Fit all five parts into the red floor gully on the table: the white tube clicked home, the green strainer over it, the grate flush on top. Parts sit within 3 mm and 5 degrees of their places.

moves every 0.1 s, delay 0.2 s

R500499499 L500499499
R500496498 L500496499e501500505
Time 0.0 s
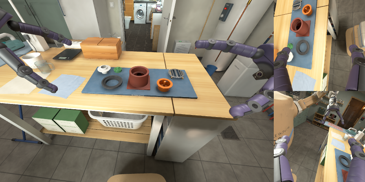C544 R539523286401509493490469594126t500426646i500574647e629564266 L453529307555577532504535406126t500575646i500426647e376500253 E498544

R500490498e503489497 L500490498e502499511
R500482498e505479495 L500482498e503495515
R500476499e505473496 L500476498e505489517
R500473498e503471498 L500473499e506485515
R500473498e503473498 L500474499e505482511
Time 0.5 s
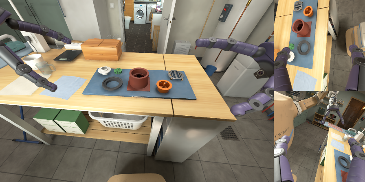C544 R539522287401509493490469595126t500426646i500574647e631562265 L453528307555577532504535406126t500575646i500426647e377503259 E498544

R499476499e502475497 L500477499e503481506
R499479499e502477497 L500478499e501480502
R500479499e502478497 L500478499e501479501
R500478498e502477498 L500478498e501479500
R500479498e502478498 L500480499e500481500
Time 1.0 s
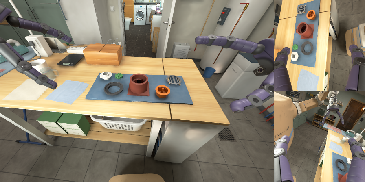C544 R539522287401509493490469595126t500426646i500574647e632561264 L453528308555577531504535406126t500575646i500426647e378506262 E498544

R500483499e502480496 L499483499e499483500
R500491499e502487494 L499490499e498489501
hold
hold
hold
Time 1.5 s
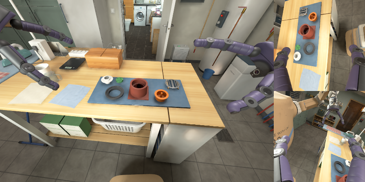C544 R539524288401509493490469595126t500426646i500574647e633560263 L453530309555577531504535406126t500575646i500426647e378506263 E498544

hold
L500499498
B500500497
B500500490
B500499482
B501498473
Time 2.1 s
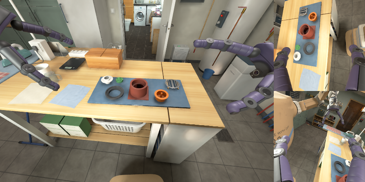C544 R539523288401509493490469594126t500426646i500574647e633560262 L453530308555577531505535406126t500575646i500426647e378506262 E498544

B501498464
B501498455
B501498446
B501497440
B501496435
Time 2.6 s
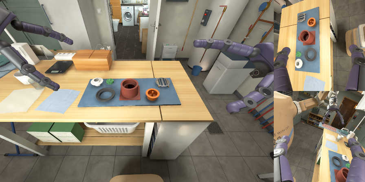C544 R539523288401509493490469595126t500426646i500574647e633560262 L453530309555577531504535406126t500575646i500426647e378506262 E498544

B502496429
B502496424
B501496420
B501496417
B502496414
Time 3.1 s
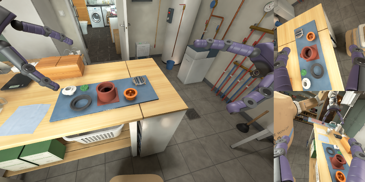C544 R539523288401509493490469595126t500426646i500574647e633560262 L453530308555577531504535406126t500575646i500426647e378506262 E498544

B502496414
B502496415
B501496418
B501496419
B502496422
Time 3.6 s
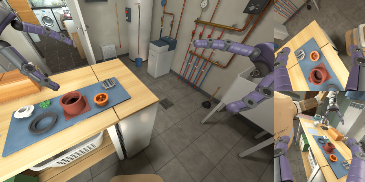C544 R539523288401509493490469595126t500426646i500574647e633560262 L453530308555577531504535406126t500575646i500426647e378506262 E498544

B502496425
B501496431
B501497438
R499498498 B501498445
B501498453
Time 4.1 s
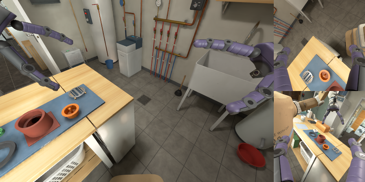C544 R539523288401509493490469595126t500426646i500574647e633560262 L453530308555577531504535406126t500575646i500426647e378506262 E498544

B501498460
B501498469
B501499477
B500499486
hold
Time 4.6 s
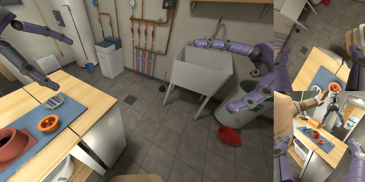C544 R539523288401509493490469595126t500426646i500574647e633560262 L453530308555577531504535406126t500575646i500426647e378506263 E498544

hold
hold
hold
hold
hold
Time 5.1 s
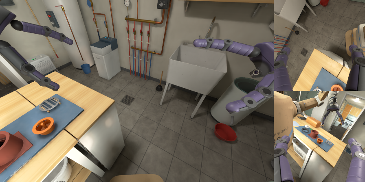C544 R539523288401509493490469594126t500426646i500574647e633560263 L453530308555577531504535406126t500575646i500426647e377506263 E498544

E503500
E519498
E546495
E579490
E611487
E636484
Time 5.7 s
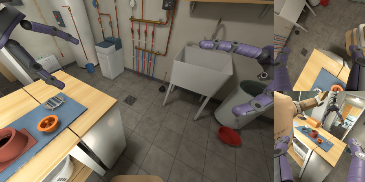C544 R545524284400509503500469595126t500426646i500574647e636560249 L461530313558577526495535406126t500575646i500426647e382506275 E504543

E652482
E658481
E653482
E639484
E614487
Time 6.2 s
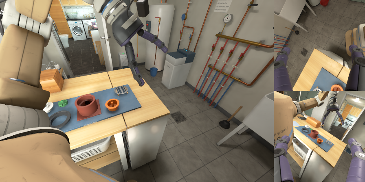C539 R573526239428509568563469571126t500426646i500574647e617562153 L530532317560577480434535434126t500575646i500426647e445508341 E546538

E582490
hold
hold
hold
hold
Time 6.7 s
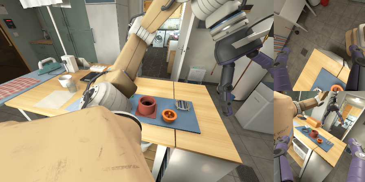C535 R572527203469509595589469533126t500426646i500574647e570564106 L571534292544577454410535473126t500575646i500426647e508510354 E574535

hold
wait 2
L502499499495505501500t500492500i500508500
L506498498488511502500t500488500i500512500e501513506
L514497502480517500500t500489500i500511500e502523509
L521495510473521496500t500491500i500511500e503532511
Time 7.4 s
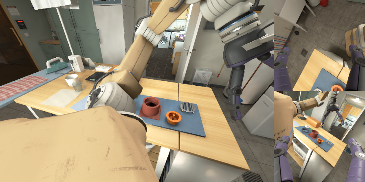C535 R571527202471509595590469530126t500426646i500574647e567564105 L573534290541576450409534477126t500573646i500428647e511511354 E576535

L530495524467520487500t500493500i500511500e502541512
L536496539463515478500t500495500i500511500e500546510
L537499553465507470500t500495500i500511500
L533502559470499466500t500494500i500511500
L527504561475493462500t500493500i500511500
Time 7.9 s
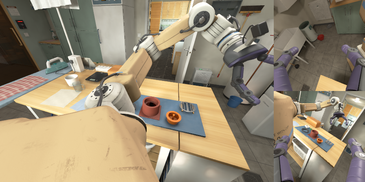C535 R571527202471509595590469530126t500426646i500574647e567564104 L585531297527536410409541489094t500557646i500447647e512527359 E576535

L522504561478488459500t500492500i500511500
L515501557480485457500t500492500i500510500
L509497550480482457500t500492500i500505500
L503491543480481459500t500492500i500504500
L497487539479480461500t500492500
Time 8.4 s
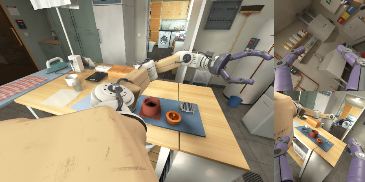C535 R571527202471509595590469530126t500426646i500574647e567564104 L599531328539473412456578456068t500546646i500462647e513551359 E576535

L491483537477479461500t500497499i500508498
L486481537475479462500t500485497i500524493
L481481539472478465500t500494499i500507499
L476483541470478467500t500500501i500493502
L469488546468477468500
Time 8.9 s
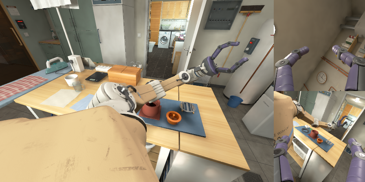C535 R571527202471509595590469530126t500426646i500574647e567564104 L597523351528421445531561428045t500535645i500473645e523571347 E576535

L465493549467477470500
L462501549466477473500t500501500i500496500
L458508550464477475500
L456517550463477477500
L456523547464478480500
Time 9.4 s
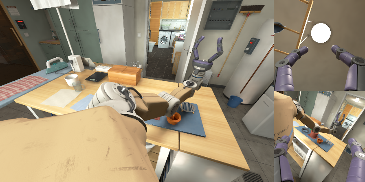C535 R571527202471509595590469530126t500426646i500574647e567564104 L581519376491400499577494437051t500535646i500467647e535576332 E576535

L455528544463478481500
L454532541461478483500
L454535537459478484500
L455535533458479486500
L455533530456481487500
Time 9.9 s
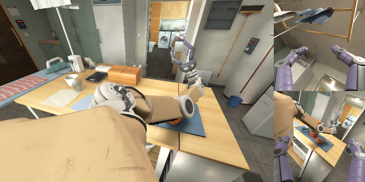C535 R571527202471509595590469530126t500426646i500574647e567564104 L555535404447430547580441502052t500535646i500466646e546569322 E576535

L455530528456483487500e508456511
L453526526454484487500
L453520524454487487500
L449516523452491486500
L447512522453495485500
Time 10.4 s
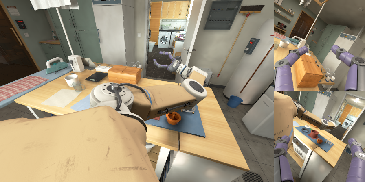C535 R571528202471509595590469530126t500426646i500574647e566564104 L534551418421479558560451564052t500535646i500466646e549554326 E576535

L443511519454500485500
L441512517455505483500
L438516512457509481500
L436522508458513479500
L438531502462518477500
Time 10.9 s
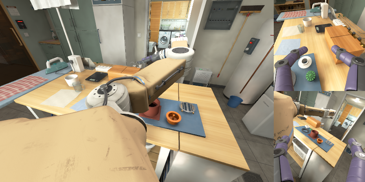C535 R571528202471509595590469530126t500426646i500574647e566564104 L507561428420543542549506587052t500535646i500466646e537528342 E576535

L442540497465522475500e419491533
L452549489469525473500e424502526
L462555484474527472500
L478552481482526474500e449515510
L488547480487523477500e460516505
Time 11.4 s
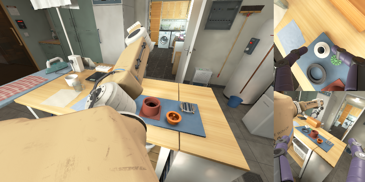C535 R571527202471509595590469530126t500426646i500574647e567564104 L478580428459590516582528550052t500535646i500466646e500518360 E576535

L495535482491517483500e470516503
L497526486494512487500e476514502
L498512493497507493500
L499503497
hold
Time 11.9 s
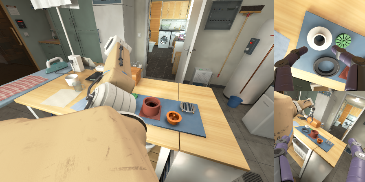C535 R572527202471509595590469530126t500426646i500574647e567564104 L473604419500600500599500511052t500535646i500466646e479527363 E576535

hold
hold
hold
L498497498
L498496497
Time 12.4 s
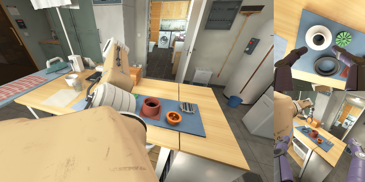C535 R572527202471509595590469530126t500426646i500574647e567564104 L473604419500600500599500510052t500535646i500466646e479527363 E576535

hold
hold
hold
L500502499
L500506500
L500513500
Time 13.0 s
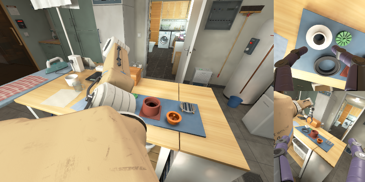C535 R572527202471509595590469530126t500426646i500574647e567564104 L473604418500600500599500510052t500535646i500466646e479527363 E576535

L500518500
L501521501
L501521501
L500518500
L500514499
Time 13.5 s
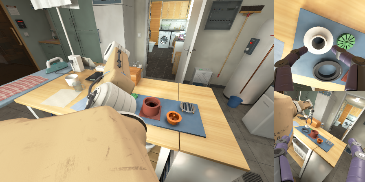C535 R572527202471509595590469530126t500426646i500574647e567564104 L474612419500600499599500510052t500535646i500466646e479532364 E576535

L500509499
L499504499
L499501499
hold
hold
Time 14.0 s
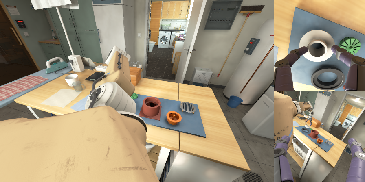C535 R572527202471509595590469530126t500426646i500574647e567564104 L474619420500600500599500510052t500535646i500466646e480536364 E576535

hold
hold
hold
L500498498
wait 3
Lt500495500
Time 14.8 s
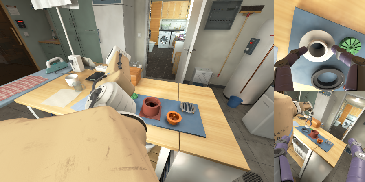C535 R572527202471509595590469530126t500426646i500574647e567564104 L474619419500600500599500510053t500535646i500466646e480536364 E576535

hold
Lt500495500
Lt500495500
Lt500495500
Lt500494500
Lt500494500
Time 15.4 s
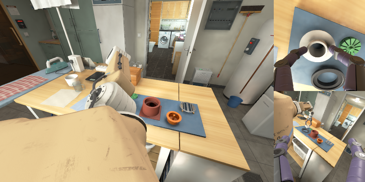C535 R572527202471509595590469530126t500426646i500574647e567564104 L474619419500600500599500510046t500528646i500466646e480536364 E576535

Lt500499500i500502500
Lt500495498i500510499
L499499499
L500496498t500494498i500510498
L500492498
L504485495501501500500t500495499
L510475490501502500500t500496499i500506499
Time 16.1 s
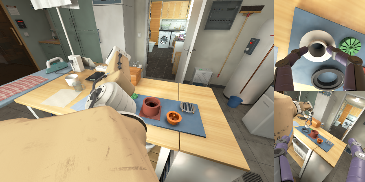C535 R572527202471509595590469530126t500426646i500574647e567564104 L474619419500600500599500510038t500523645i500469646e480536364 E576535

L520467482500503500500t500495500i500505500
L528467475500505500500t500495499i500506499e550463489
L521479479t500499502i500501502e538473489
L508491489t500499502i500501502
Lt500499502i500501502
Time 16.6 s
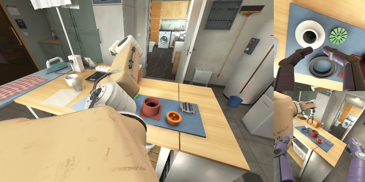C535 R572527202471509595590469530126t500426646i500574647e567564104 L482607413500600501600500505019t500515644i500479645e496523361 E576535

Lt500496501i500504501
L500499499t500495500i500505500
Lt500494500i500505500
Lt500494500i500505500
Lt500495500i500505500
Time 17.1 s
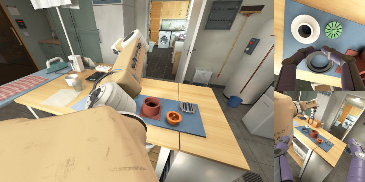C535 R571527202471509595590469530126t500426646i500574647e567564104 L484606411500600500600500504013t500511646i500482647e500520360 E576535

L498498499i500505500
Lt500517500i500491500
Lt500530500i500478500
hold
hold
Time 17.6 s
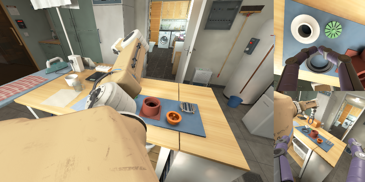C535 R571527202471509595590469530126t500426646i500574647e567564104 L484605411500600500600500504005t500508647i500487647e500520360 E576535

hold
hold
L497500500
L494503502500499500500
L488508506500498500500
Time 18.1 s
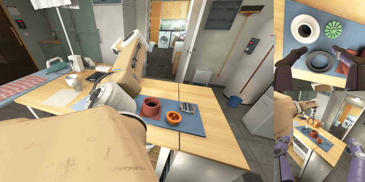C535 R571527202471509595590469530126t500426646i500574647e567564104 L484605411500600500600500504052t500535646i500466647e499520361 E576535

L481514510500497500500
L478519512500497500500
L480520511500497500500
L485520508
L491518504501499500500
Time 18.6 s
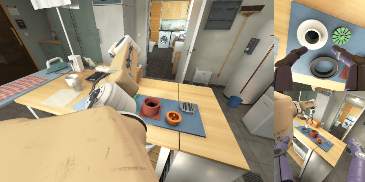C535 R571527202471509595590469530126t500426646i500574647e567564104 L477612415500600500600500508053t500535646i500466647e489526363 E576535

L496515501501499500500
L498510500
L499505499
hold
Lt500499500
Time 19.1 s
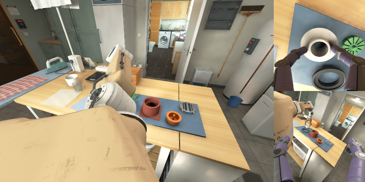C535 R572527202471509595590469530126t500426646i500574647e567564104 L473621418500600500599500510053t500535646i500466646e482534364 E576535

hold
hold
Lt500495500i500505501
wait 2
Lt500499500i500505500
hold
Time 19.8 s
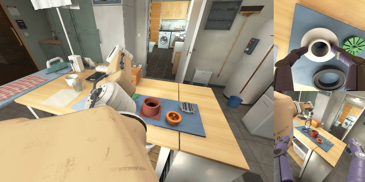C535 R572527202471509595590469530126t500426646i500574647e567564105 L473621418499600500599501511050t500533646i500467647e483534365 E576535

Li500505500
Li500505500
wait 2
Lt500496499i500506499
Lt500490498i500514497
Lt500484496i500523494
L499499499t500483496i500522494
L500494498t500483496i500523494
L504486495500501500500
L510474489500503500500
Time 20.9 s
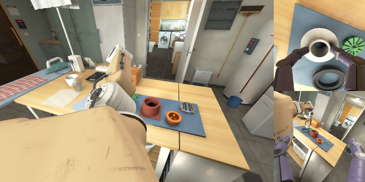C535 R572527202471509595590469530126t500426646i500574647e567564104 L473621418500600500599500510043t500530646i500471646e483534364 E576535

L520467482500504500500i500523493
L529466475500505500500
L535470469500505500500e554468482
L538473466500506500500e553471477
L540475464499506500500e547472473
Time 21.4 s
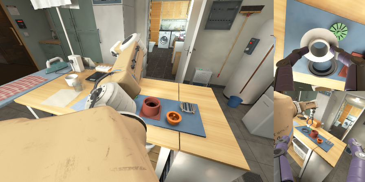C535 R572527202471509595590469530126t500426646i500574647e567564104 L483608410500600501600500504043t500530646i500470646e498524362 E576535

L540478464499506500500e542475470
L541481464499506500500e540479467
L542485463499506500500
L543490463499506500500
L544495463499506500500
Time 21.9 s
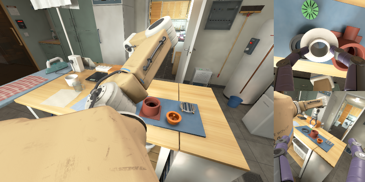C535 R571527202471509595590469530126t500426646i500574647e567564104 L504598393500600501600500493043t500530646i500470646e523510347 E576535

L544497463499506500500
L543498463499506500500
L542498463499506500500
L542499463499506500500
L542501464499506500500
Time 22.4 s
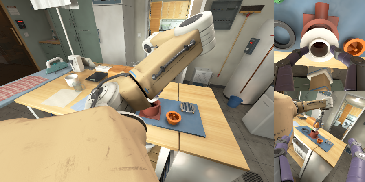C535 R571527202471509595590469530126t500426646i500574647e567564104 L527596374500600501598501483043t500530646i500470646e541507327 E576535

L542504465499506499500e514501463
L540509467499506499500e512505467
L537515469500506499500e511510471
L529518475500505500500
L520515483500504500500
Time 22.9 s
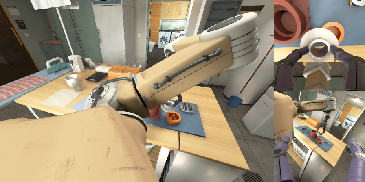C535 R571527202471509595590469530126t500426646i500574647e567564104 L551600354499600500596501471043t500530646i500470646e551510304 E576535

L511508491
L503503497
hold
hold
hold
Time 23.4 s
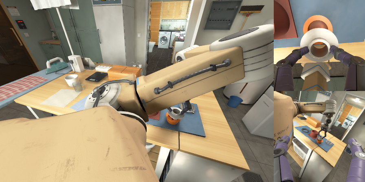C535 R571527202471509595590469530126t500426646i500574647e567564104 L557605349499600500595501468043t500530646i500470646e553513300 E576535

hold
hold
L498499501
L497499502
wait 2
L499499500
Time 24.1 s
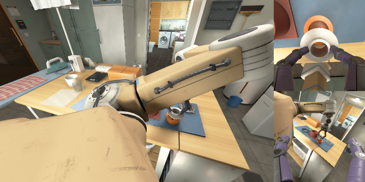C535 R571527202471509595590469530126t500426646i500574647e567564104 L556605350499600500595501468043t500530646i500470646e553513300 E576535

hold
L499501502
L500503505
L501507509
L502511512
L502515512
L501516510
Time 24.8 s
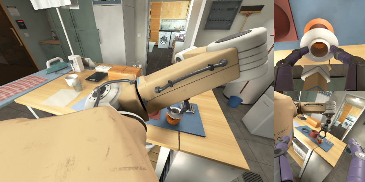C535 R571527202471509595590469530126t500426646i500574647e567564105 L557607352499600500595501468043t500530646i500470646e553514302 E576535

L500515505
L499515502
L499514500
L499511500
L499509500
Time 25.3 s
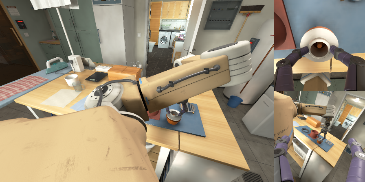C535 R571527202471509595590469530126t500426646i500574647e567564104 L558616355499600500595501468043t500530646i500470646e554521307 E576535

L499508500
L499509500
L499510500
hold
hold
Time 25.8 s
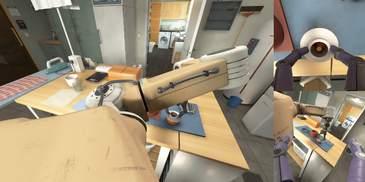C535 R571528202471509595590469530126t500426646i500574647e567564105 L559619356500600501595500468043t500530646i500470645e555523309 E576535

hold
L498506500
L498503500
L498497500
L498490500
L498479499
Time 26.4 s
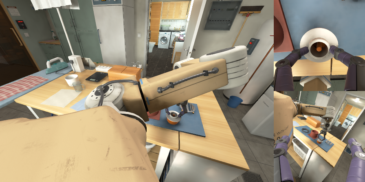C535 R571527202471509595590469530126t500426646i500574647e567564105 L558619356500600500595500468043t500530646i500470646e555523308 E576535

L498471499
L498466499
L498466500e492477498
L498472500
L498481500
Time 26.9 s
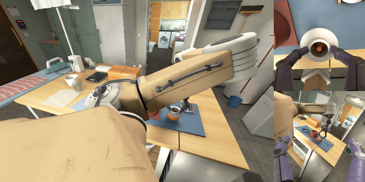C535 R571527202471509595590469530126t500426646i500574647e567564104 L558607356500600501595500468043t500530646i500470646e553517306 E576535

L499490500
L499496501
hold
hold
hold
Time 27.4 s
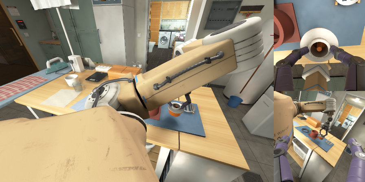C535 R571527202471509595590469530126t500426646i500574647e567564104 L558600355499600500595501468043t500530646i500470646e551511305 E576535

L494494503
L487490506
L475485512
L464484517e487483518
L456487522e484483524
L452493524e485491528
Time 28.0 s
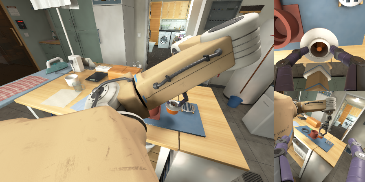C535 R571527202471509595590469530126t500426646i500574647e567564104 L553597358500600501595501468043t500530646i500470646e550508307 E576535

L453498524500500500500
L456500523
L466501517
L477502511
L489501504
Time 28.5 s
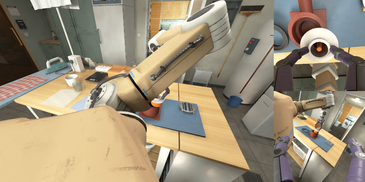C535 R571527202471509595590469530126t500426646i500574647e567564104 L530594370501600500595499468043t500530646i500470646e542504321 E576535

L496499501
hold
L499498499
L499499499
L499500502
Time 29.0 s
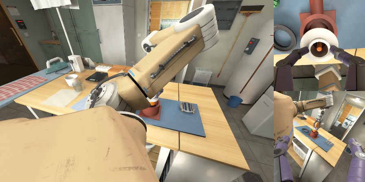C535 R571527202471509595590469530126t500426646i500574647e567564104 L524595373500600500595500468043t500530646i500470646e540504325 E576535

L500503504
L501508506
L501514508
L501518507
L500520504
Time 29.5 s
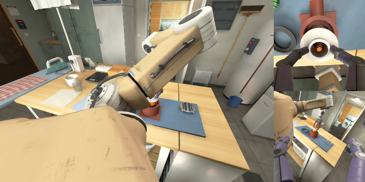C535 R571527202471509595590469530126t500426646i500574647e567564104 L525597375500600500595500468043t500530646i500470646e540507328 E576535

L500520502
L500518501
L499515500
L499514499
L499510499
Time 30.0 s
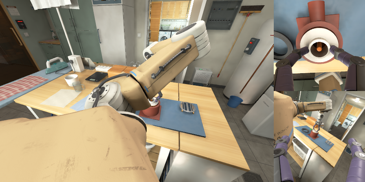C535 R571527202471509595590469530126t500426646i500574647e567564104 L525607377500600500595500468043t500530646i500470646e541513331 E576535

L499506499
hold
hold
hold
hold
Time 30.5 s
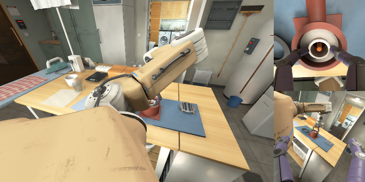C535 R571527202471509595590469530126t500426646i500574647e567564104 L525612377500600500595500468043t500530646i500470646e542517332 E576535

hold
hold
L499498499
hold
hold
L499499499
Lt500488497i500517496
Lt500496499i500506499
Lt500501500i500499500
Lt500502500i500498500
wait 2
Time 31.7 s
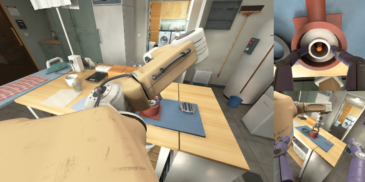C535 R571527202471509595590469530126t500426646i500574647e567564104 L525612377500600500595500468046t500532646i500469646e542517332 E576535

L499498500
L499494500
L499488500
L496481502t500501500
L492477507502499499500
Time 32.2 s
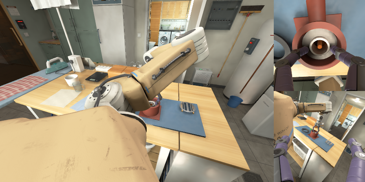C535 R571527202471509595590469530126t500426646i500574647e567564104 L525611377500600500595500468048t500532646i500468646e542516332 E576535

L484483519506496499500e490489506
L475491530509494498500
L470499538511493498500i500499501
L467504542513493498500
L466508543514492497500
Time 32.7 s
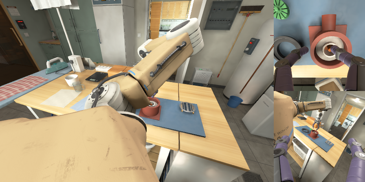C535 R571528202471509595590469530126t500426646i500574647e567564104 L518604387502600510596501474048t500533646i500468646e538511334 E576535

L465511544514492497500
L467513541513492497500
L470514537513493498500
L477511528510494498500
L485507518507496499500
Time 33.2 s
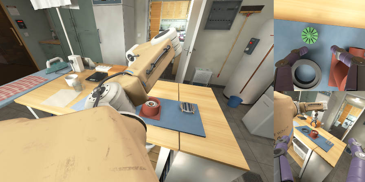C535 R571527202471509595590469530126t500426646i500574647e567564104 L501609409504595532599500488050t500533646i500467647e528517347 E576535

L492502509
hold
L499499499501500500500
hold
hold
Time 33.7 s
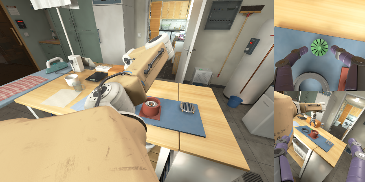C535 R571528202471509595590469530126t500426646i500574647e567564104 L496612417503592540600500492050t500533646i500467647e523522352 E576535

L500500499t500494500i500506500
L500502499t500488500i500512500e499499500
L499505499t500488500i500512500
L498507499t500498500i500502499
L498509499t500495499i500508498
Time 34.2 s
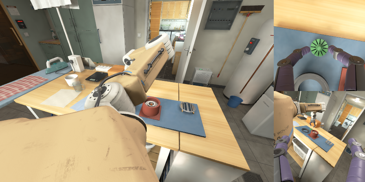C535 R571527202471509595590469530126t500426646i500574647e567564104 L496613417503592540600500492034t500525646i500474647e523522352 E576535

L499510499t500496500i500505500
L500511499t500495499i500508499
L500512499t500491497i500514495
L499513499t500498499i500503499
L499514499t500494499i500508498
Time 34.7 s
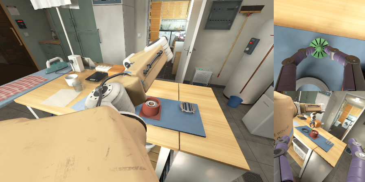C535 R571527202471509595590469530126t500426646i500574647e567564104 L496619417503592540600500492018t500518645i500483646e523525353 E576535

L499511499t500504502i500493503
L499507499t500504502
L500503498i500492503
hold
L499501499t500503502
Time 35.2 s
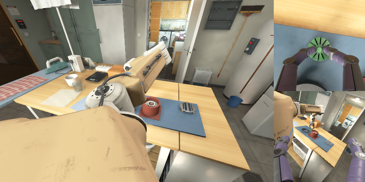C535 R571527202471509595590469530126t500426646i500574647e567564104 L496625417503592540600500492014t500515645i500485645e522530354 E576535

Lt500504502i500496502
Lt500498502i500501502
Lt500497501i500503501
Lt500496500i500504500
Lt500494500i500506500
Lt500494500i500506500
Lt500499500i500501500
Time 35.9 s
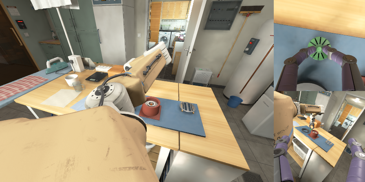C535 R571527202471509595590469530126t500426646i500574647e567564105 L496625417503591540600500492012t500514646i500486647e522530355 E576535

L499503500500500500500t500496498i500507497
Lt500492496i500513494
L499501500t500489494i500517492
L499498499t500489495i500516493
L501492497i500516493
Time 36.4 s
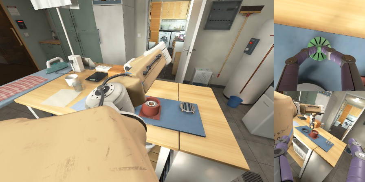C535 R571527202471509595590469530126t500426646i500574647e567564105 L496625417503591541600500492007t500512646i500488646e522530354 E576535

L505480490500501500500t500491497i500513495
L511469482500502500500t500495498i500509497
L517462474500503500500i500508497
L522460468500504500500t500494497i500510496e523468471
L525463464500504500500t500492497i500512495e524468465
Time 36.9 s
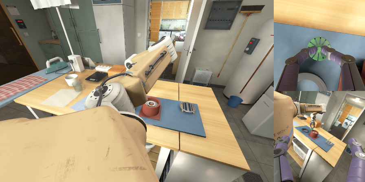C535 R571527202471509595590469530126t500426646i500574647e567564104 L499616412504591540600500490007t500511646i500488646e526525350 E576535

L527469461500504500500t500491497i500513495
L529478458500504500500t500490496i500515494
L531486456499504499500i500516493
L531493456499504500500t500490495
L528499460499504500500
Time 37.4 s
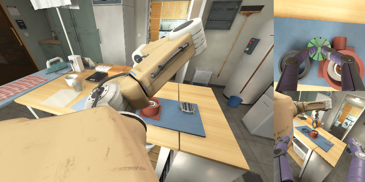C535 R571527202471509595590469530126t500426646i500574647e567564104 L514601392507591541599500483006t500511646i500488646e539511332 E576535

L521502469499503500500
L513502480
L506502490499501500500t500493497i500511495
Lt500496498i500507497
hold
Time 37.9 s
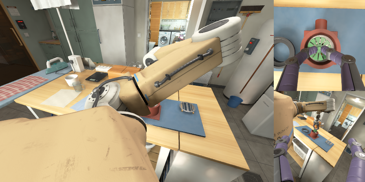C535 R571527202471509595590469530126t500426646i500574647e567564105 L525601376509591540598500478006t500511646i500488646e549510314 E576535

hold
hold
hold
L499501500
L499503500
L499507500
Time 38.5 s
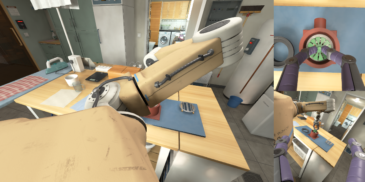C535 R571527202471509595590469530126t500426646i500574647e567564104 L525602376509591540598500478007t500512646i500488646e549510313 E576535

L498510499
L498511499e501506504
L499511500e502507503
L499510500
L499509500
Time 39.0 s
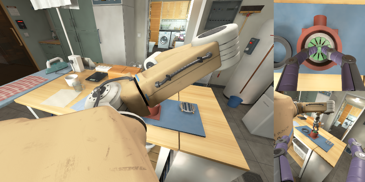C535 R571527202471509595590469530126t500426646i500574647e567564104 L525607376509591540598500478007t500512646i500488646e550513315 E576535

L499506500
L499504500
hold
hold
hold
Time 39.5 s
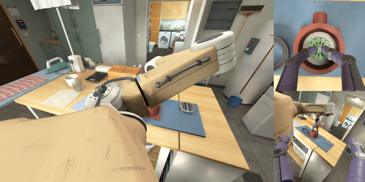C535 R571527202471509595590469530126t500426646i500574647e567564104 L525611376509591540598500478007t500512646i500488646e551517316 E576535

Lt500496499i500505498
Lt500499500i500502500
Lt500501500i500499500
Lt500503500i500497500
Lt500505500i500495500
Lt500504500
hold
Lt500502500i500497500
Lt500502500
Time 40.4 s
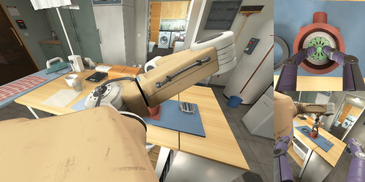C535 R571527202471509595590469530126t500426646i500574647e567564104 L525611376509591540598500478016t500517646i500485646e551517316 E576535

L498495500i500497500
L497490500500499500500
L492486501500497500500i500499500
L485485502499493499500
L475489504498488499500
L467495505498484500500i500501501
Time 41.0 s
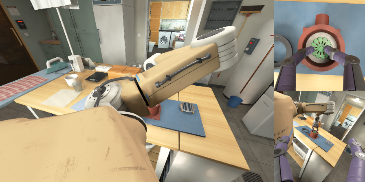C535 R571527202471509595590469530126t500426646i500574647e567564104 L523607376508591540598500481020t500518646i500482646e550514316 E576535

L462498506498482500500
L461500505497482500500
L461500505497481499500
L461501505497481500500
L463504506498482500500e487502521
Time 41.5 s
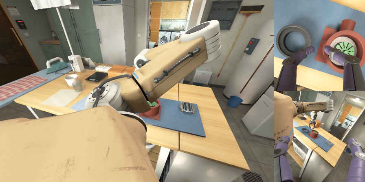C535 R571527202471509595590469530126t500426646i500574647e567564104 L503605379496593536599499514020t500518646i500482647e543512327 E576535

L466508505498482500500
L471514504498482500500
L476518503498483500500
L483517502499487500500
L490511501499492500500
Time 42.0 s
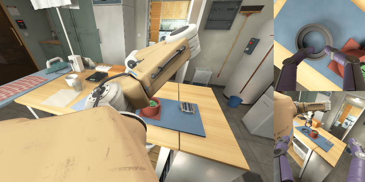C535 R571527202471509595590469530126t500426646i500574647e567564104 L488610381487594530590499543020t500518646i500482647e538514336 E576535

L495505500
hold
hold
hold
Lt500503502i500497501
Lt500516505i500483504
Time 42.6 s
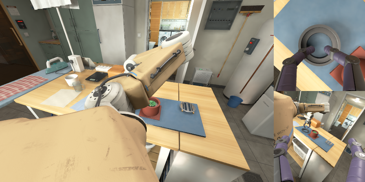C535 R571527202471509595590469530126t500426646i500574647e567564104 L484614381484595527586500552019t500518646i500482647e536519340 E576535

Lt500533505i500464504
Lt500547500i500452500
Lt500537496i500459495
Lt500524495i500475495
hold
hold
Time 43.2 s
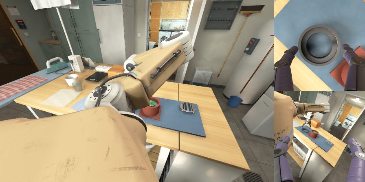C535 R571527202471509595590469530126t500426646i500574647e567564104 L485614381484595527586500552119t500568648i500433649e536519340 E576535

hold
L499503499
L499509499
L499516500
L498521500
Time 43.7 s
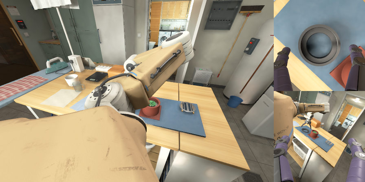C535 R571527202471509595590469530126t500426646i500574647e567564104 L485615381484595527586500552126t500575646i500426647e536520340 E576535

L499522500
L499519500
L499512499
L499507499
hold
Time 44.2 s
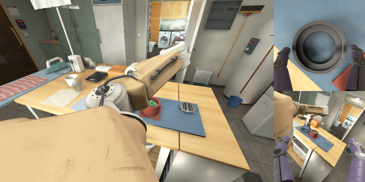C535 R571527202471509595590469530126t500426646i500574647e567564104 L484625382484595527586500552126t500575646i500426647e536528343 E576535

L499500499
hold
hold
Lt500495500i500505500
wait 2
Lt500498501i500503501
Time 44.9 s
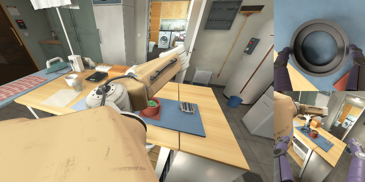C535 R571527202471509595590469530126t500426646i500574647e567564104 L484627381484595527586500552126t500571646i500429647e536530344 E576535

Lt500492503i500515504
Lt500484505i500526506
L499498500t500482504i500528505
L499495500t500481503i500528504
L499490500500501500500
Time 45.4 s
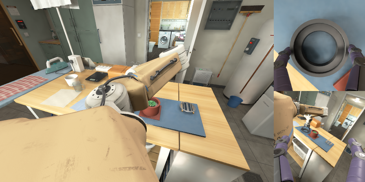C535 R571527202471509595590469530126t500426646i500574647e567564104 L484627381484595527586500552122t500570647i500432648e536530344 E576535

L499479499500504500500
L500469499500508500500
L503462498500513500500
L508460497500516500500e498466488
L518463496500518500500
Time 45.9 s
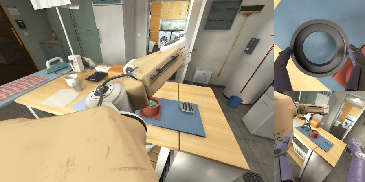C535 R571527202471509595590469530126t500426646i500574647e567564104 L485616381487595529591500542121t500569647i500432648e536521341 E576535

L528471496500518500500
L538481495500519500500
L542489494500518500500
L545494493500518500500
L546497493500518500500
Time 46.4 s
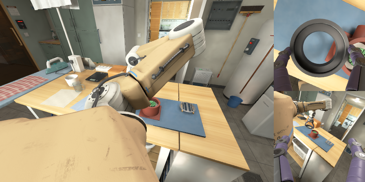C535 R571528202471509595590469530126t500426646i500574647e567564104 L499604380495595532599500513121t500569647i500432648e539511332 E576535

L544499493500517499500
L539500494500516499500
L530500496500513499500e506500485
L519500497500508500500e503499490
L509499499e502500494
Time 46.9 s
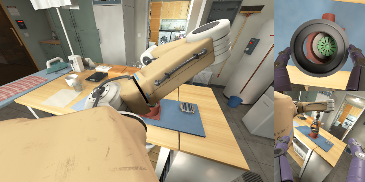C535 R571528202471509595590469530126t500426646i500574647e567564104 L521603377505595531599500483121t500569647i500432648e547511319 E576535

L502499500500501499500
hold
hold
hold
hold
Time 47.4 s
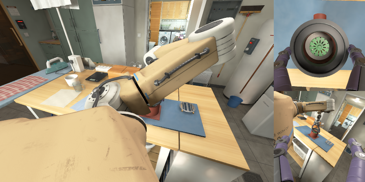C535 R571527202471509595590469530126t500426646i500574647e567564104 L525604376507595531598500478121t500569647i500432648e548511317 E576535

L498500500
L498503500
L498506500
L499509500
L499510500
L499509500
L498506500
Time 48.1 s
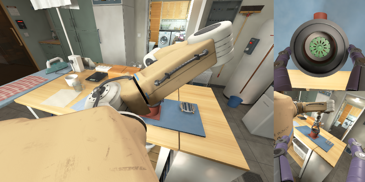C535 R571527202471509595590469530126t500426646i500574647e567564104 L525606376507595531598500478121t500569647i500432648e548513318 E576535

L499503500
L499501500
hold
hold
hold
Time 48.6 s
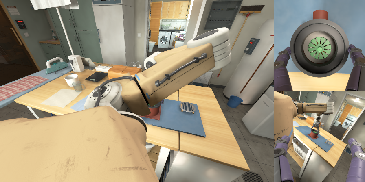C535 R571527202471509595590469530126t500426646i500574647e567564104 L525610376507595531598500478121t500569647i500432648e549515319 E576535

hold
hold
L498500500
hold
hold
Lt500486504i500520504
Lt500495502i500507502
Lt500501500i500499500
Lt500503500i500497500
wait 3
L499496500
L499492500
L499487499t500501500
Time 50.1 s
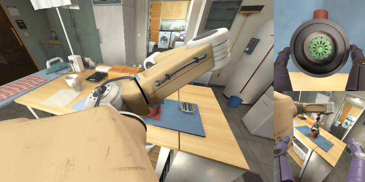C535 R571527202471509595590469530126t500426646i500574647e567564104 L525610376507595531598500478126t500574646i500428647e549515319 E576535

L499483499i500499500
L499484500i500498500
L500488500
L499493500i500499500
hold
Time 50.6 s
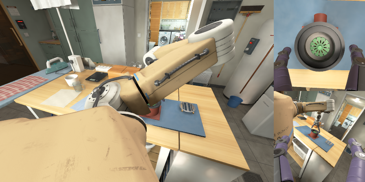C535 R571527202471509595590469530126t500426646i500574647e567564104 L525603376507595531598500478126t500575646i500427647e548511317 E576535

hold
hold
L503499500t500488500i500512500
L509499501
L517499501t500490499i500509499
L524499502500501500500t500493499i500508498
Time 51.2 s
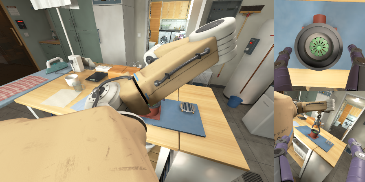C535 R571527202471509595590469530126t500426646i500574647e567564104 L526602376507595531598500478119t500568647i500433648e548510316 E576535

L528500502t500494500i500509499
L530500503501501500500t500494500i500511500
L530499503t500494500i500512500e504503489
L531499503500501500500t500493500i500512497
L531499503500502499500t500493500i500512493
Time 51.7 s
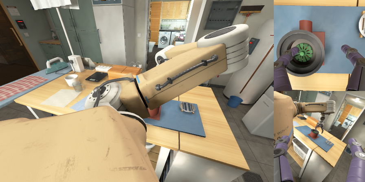C535 R571527202471509595590469530126t500426646i500574647e567564104 L540603378507595531597500477092t500556646i500448647e551513310 E576535

L531499503t500492500i500513486
L531500503t500492498i500512487
L530500503t500492495i500510491
L530503503500501500500t500492491i500510496
L529506503501502500500t500491488i500509499
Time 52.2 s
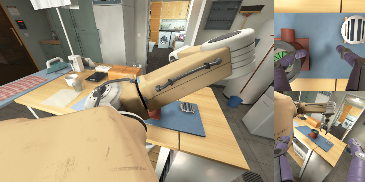C535 R571527202471509595590469530126t500426646i500574647e567564104 L557603379508595531597500476059t500544645i500469633e553515307 E576535

L528509503t500489489i500512500
L528511502t500491493i500505500
L528512503500501499500t500493497i500505500
L527512503t500494499i500504500
L528513503t500495500
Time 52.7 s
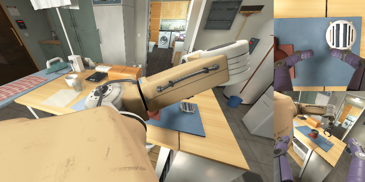C535 R571527202471509595590469530126t500426646i500574647e567564104 L573608381508595532597501474032t500529631i500481631e554520308 E576535

L527512503501501499500t500492500
L526511503501502499500t500494500
L523510502
L518507501t500496500
L511504501t500500499i500502499
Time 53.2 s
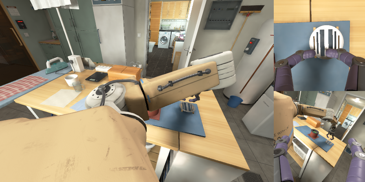C535 R571527202471509595590469530126t500426646i500574647e567564104 L587615382509594532596501472018t500520630i500485631e554528314 E576535

L505501500t500497498i500506497
Lt500498500i500499500
hold
Li500497501
L498500500
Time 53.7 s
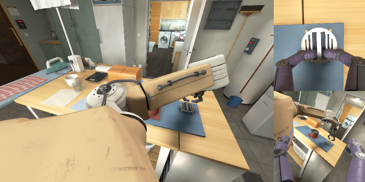C535 R571527202471509595590469530126t500426646i500574647e567564104 L592617383509594532596500472012t500516630i500487630e553531317 E576535

L498504501
L499509502
L500517502
L499522503
L499523502
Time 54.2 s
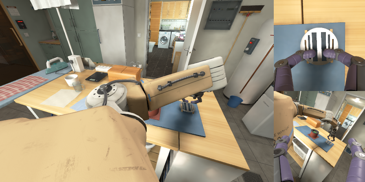C535 R571527202471509595590469530126t500426646i500574647e567564104 L592621383509594532596500472014t500516630i500485630e553534319 E576535

L499520501
L499514500
L498508500
hold
hold
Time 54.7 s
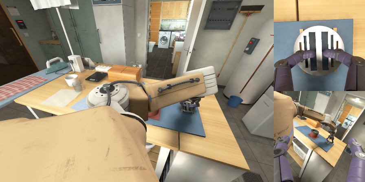C535 R571527202471509595590469530126t500426646i500574647e567564104 L592630384510594532596500472013t500515629i500485630e553541321 E576535

Lt500501501i500499501
hold
Lt500496501i500504501
hold
Lt500496501i500504501
Lt500497500i500500501
Lt500498498i500505497
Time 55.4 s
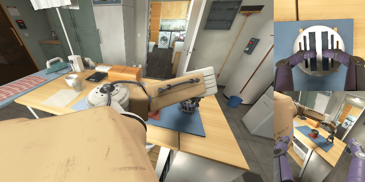C535 R571527202471509595590469530126t500426646i500574647e567564104 L592630384510594532596500472007t500512630i500488630e553541321 E576535

Lt500491493i500516490
Lt500486489i500525482
L499501499t500483487i500527479
L499500499
L498498499
L495493499t500483487
L487485498e503485491
L478477497e504477486
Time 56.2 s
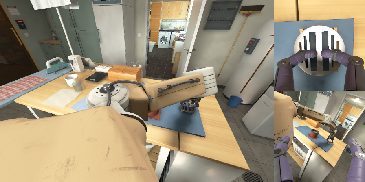C535 R571527202471509595590469530126t500426646i500574647e567564104 L592630384509594532596500472006t500511630i500489631e553541321 E576535

L468472495e504474483
L459470493e503472481
L455470493e501474482
L454471493
L453472494
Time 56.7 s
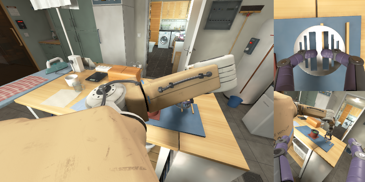C535 R571527202471509595590469530126t500426646i500574647e567564104 L575617381510594532596499472006t500511630i500489631e555527311 E576535

L452475494
L450480494
L449486493
L448493493
L447497493e493491514
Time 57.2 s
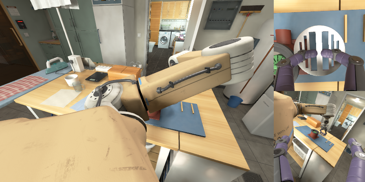C535 R571527202471509595590469530126t500426646i500574647e567564104 L553607378510594532596500472006t500511630i500489631e554518307 E576535

L449499494e492491518
L455500494e491494520
L465500495e492497518
L477500497e495498512
L489500499
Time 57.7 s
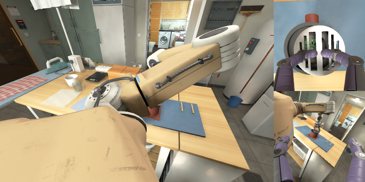C535 R571527202471509595590469530126t500426646i500574647e567564104 L528606375510594532596500472006t500511630i500489631e550514314 E576535

L496499499
hold
hold
L499499502
L499500504
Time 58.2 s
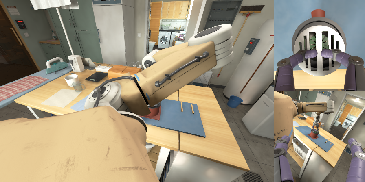C535 R571528202471509595590469530126t500426646i500574647e567564104 L525607374509594532596500472006t500511630i500489631e549514318 E576535

L500502506
L501504506
L500506504
L499506502
L499505500
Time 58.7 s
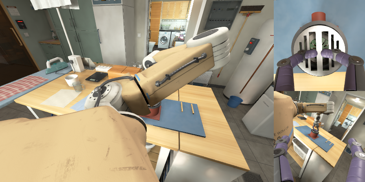C535 R571528202471509595590469530126t500426646i500574647e567564104 L525609377509594532596500472006t500511630i500489631e549515319 E576535

L499503500
hold
hold
hold
L499500500t500486490i500522484
Lt500495497i500508496
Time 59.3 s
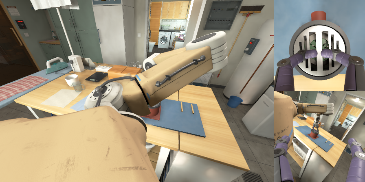C535 R571528202471509595590469530126t500426646i500574647e567564104 L525611377509594532596500472006t500511630i500489631e549517320 E576535

Lt500501500i500499500
Lt500503500i500497500
Lt500505500i500495500
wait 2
Lt500503501i500496501
Lt500503501
L499497500
L499494500i500497502
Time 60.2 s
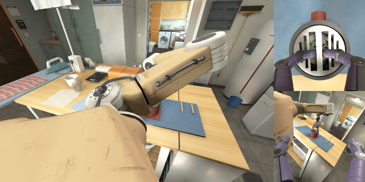C535 R571528202471509595590469530126t500426646i500574647e567564104 L525611377509594532596500472014t500516629i500485630e549517320 E576535

L499489500i500499501
L499486500i500501500
L499487499t500499500
L498490499
L498494500
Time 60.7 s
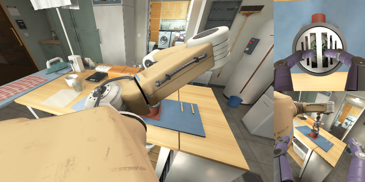C535 R571528202471509595590469530126t500426646i500574647e567564104 L525607377509594532596500472018t500518630i500483631e549515319 E576535

Lt500499500
L499499500
hold
Lt500506500i500494500
L496495498t500517501i500482502
L491490496t500519508i500474514
L485483493t500519513
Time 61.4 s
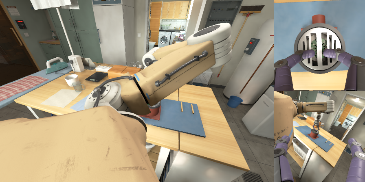C535 R571528202471509595590469530126t500426646i500574647e567564104 L525605377509594532596500472022t500519631i500481631e548513318 E576535

L479477491t500513512
L476472489
L475471489
L475472489e482472494
L476474490e483474493
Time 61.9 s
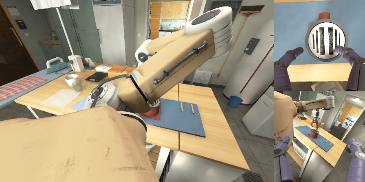C535 R571528202471509595590469530126t500426646i500574647e567564104 L516594373510594532596500472070t500543645i500457645e542502317 E576535

L482480492e488483493
L488486495e493490494
L494493498e498497497
L497497499
hold
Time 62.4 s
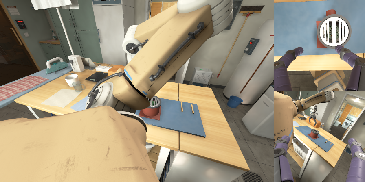C535 R571528202471509595590469530126t500426646i500574647e567564105 L508584369510594532596500471070t500543645i500457645e536493315 E576535

hold
hold
hold
hold
hold
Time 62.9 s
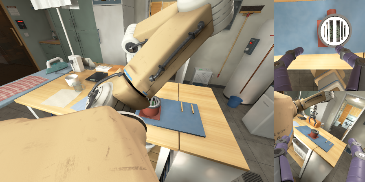C535 R571528202471509595590469530126t500426646i500574647e567564104 L507584368509594532596500472070t500543645i500457645e536493315 E576535

hold
hold
hold
hold
hold
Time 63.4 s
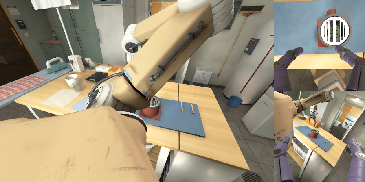C535 R571528202471509595590469530126t500426646i500574647e567564104 L507584368509594532596500472070t500543645i500457645e536493315 E576535

done
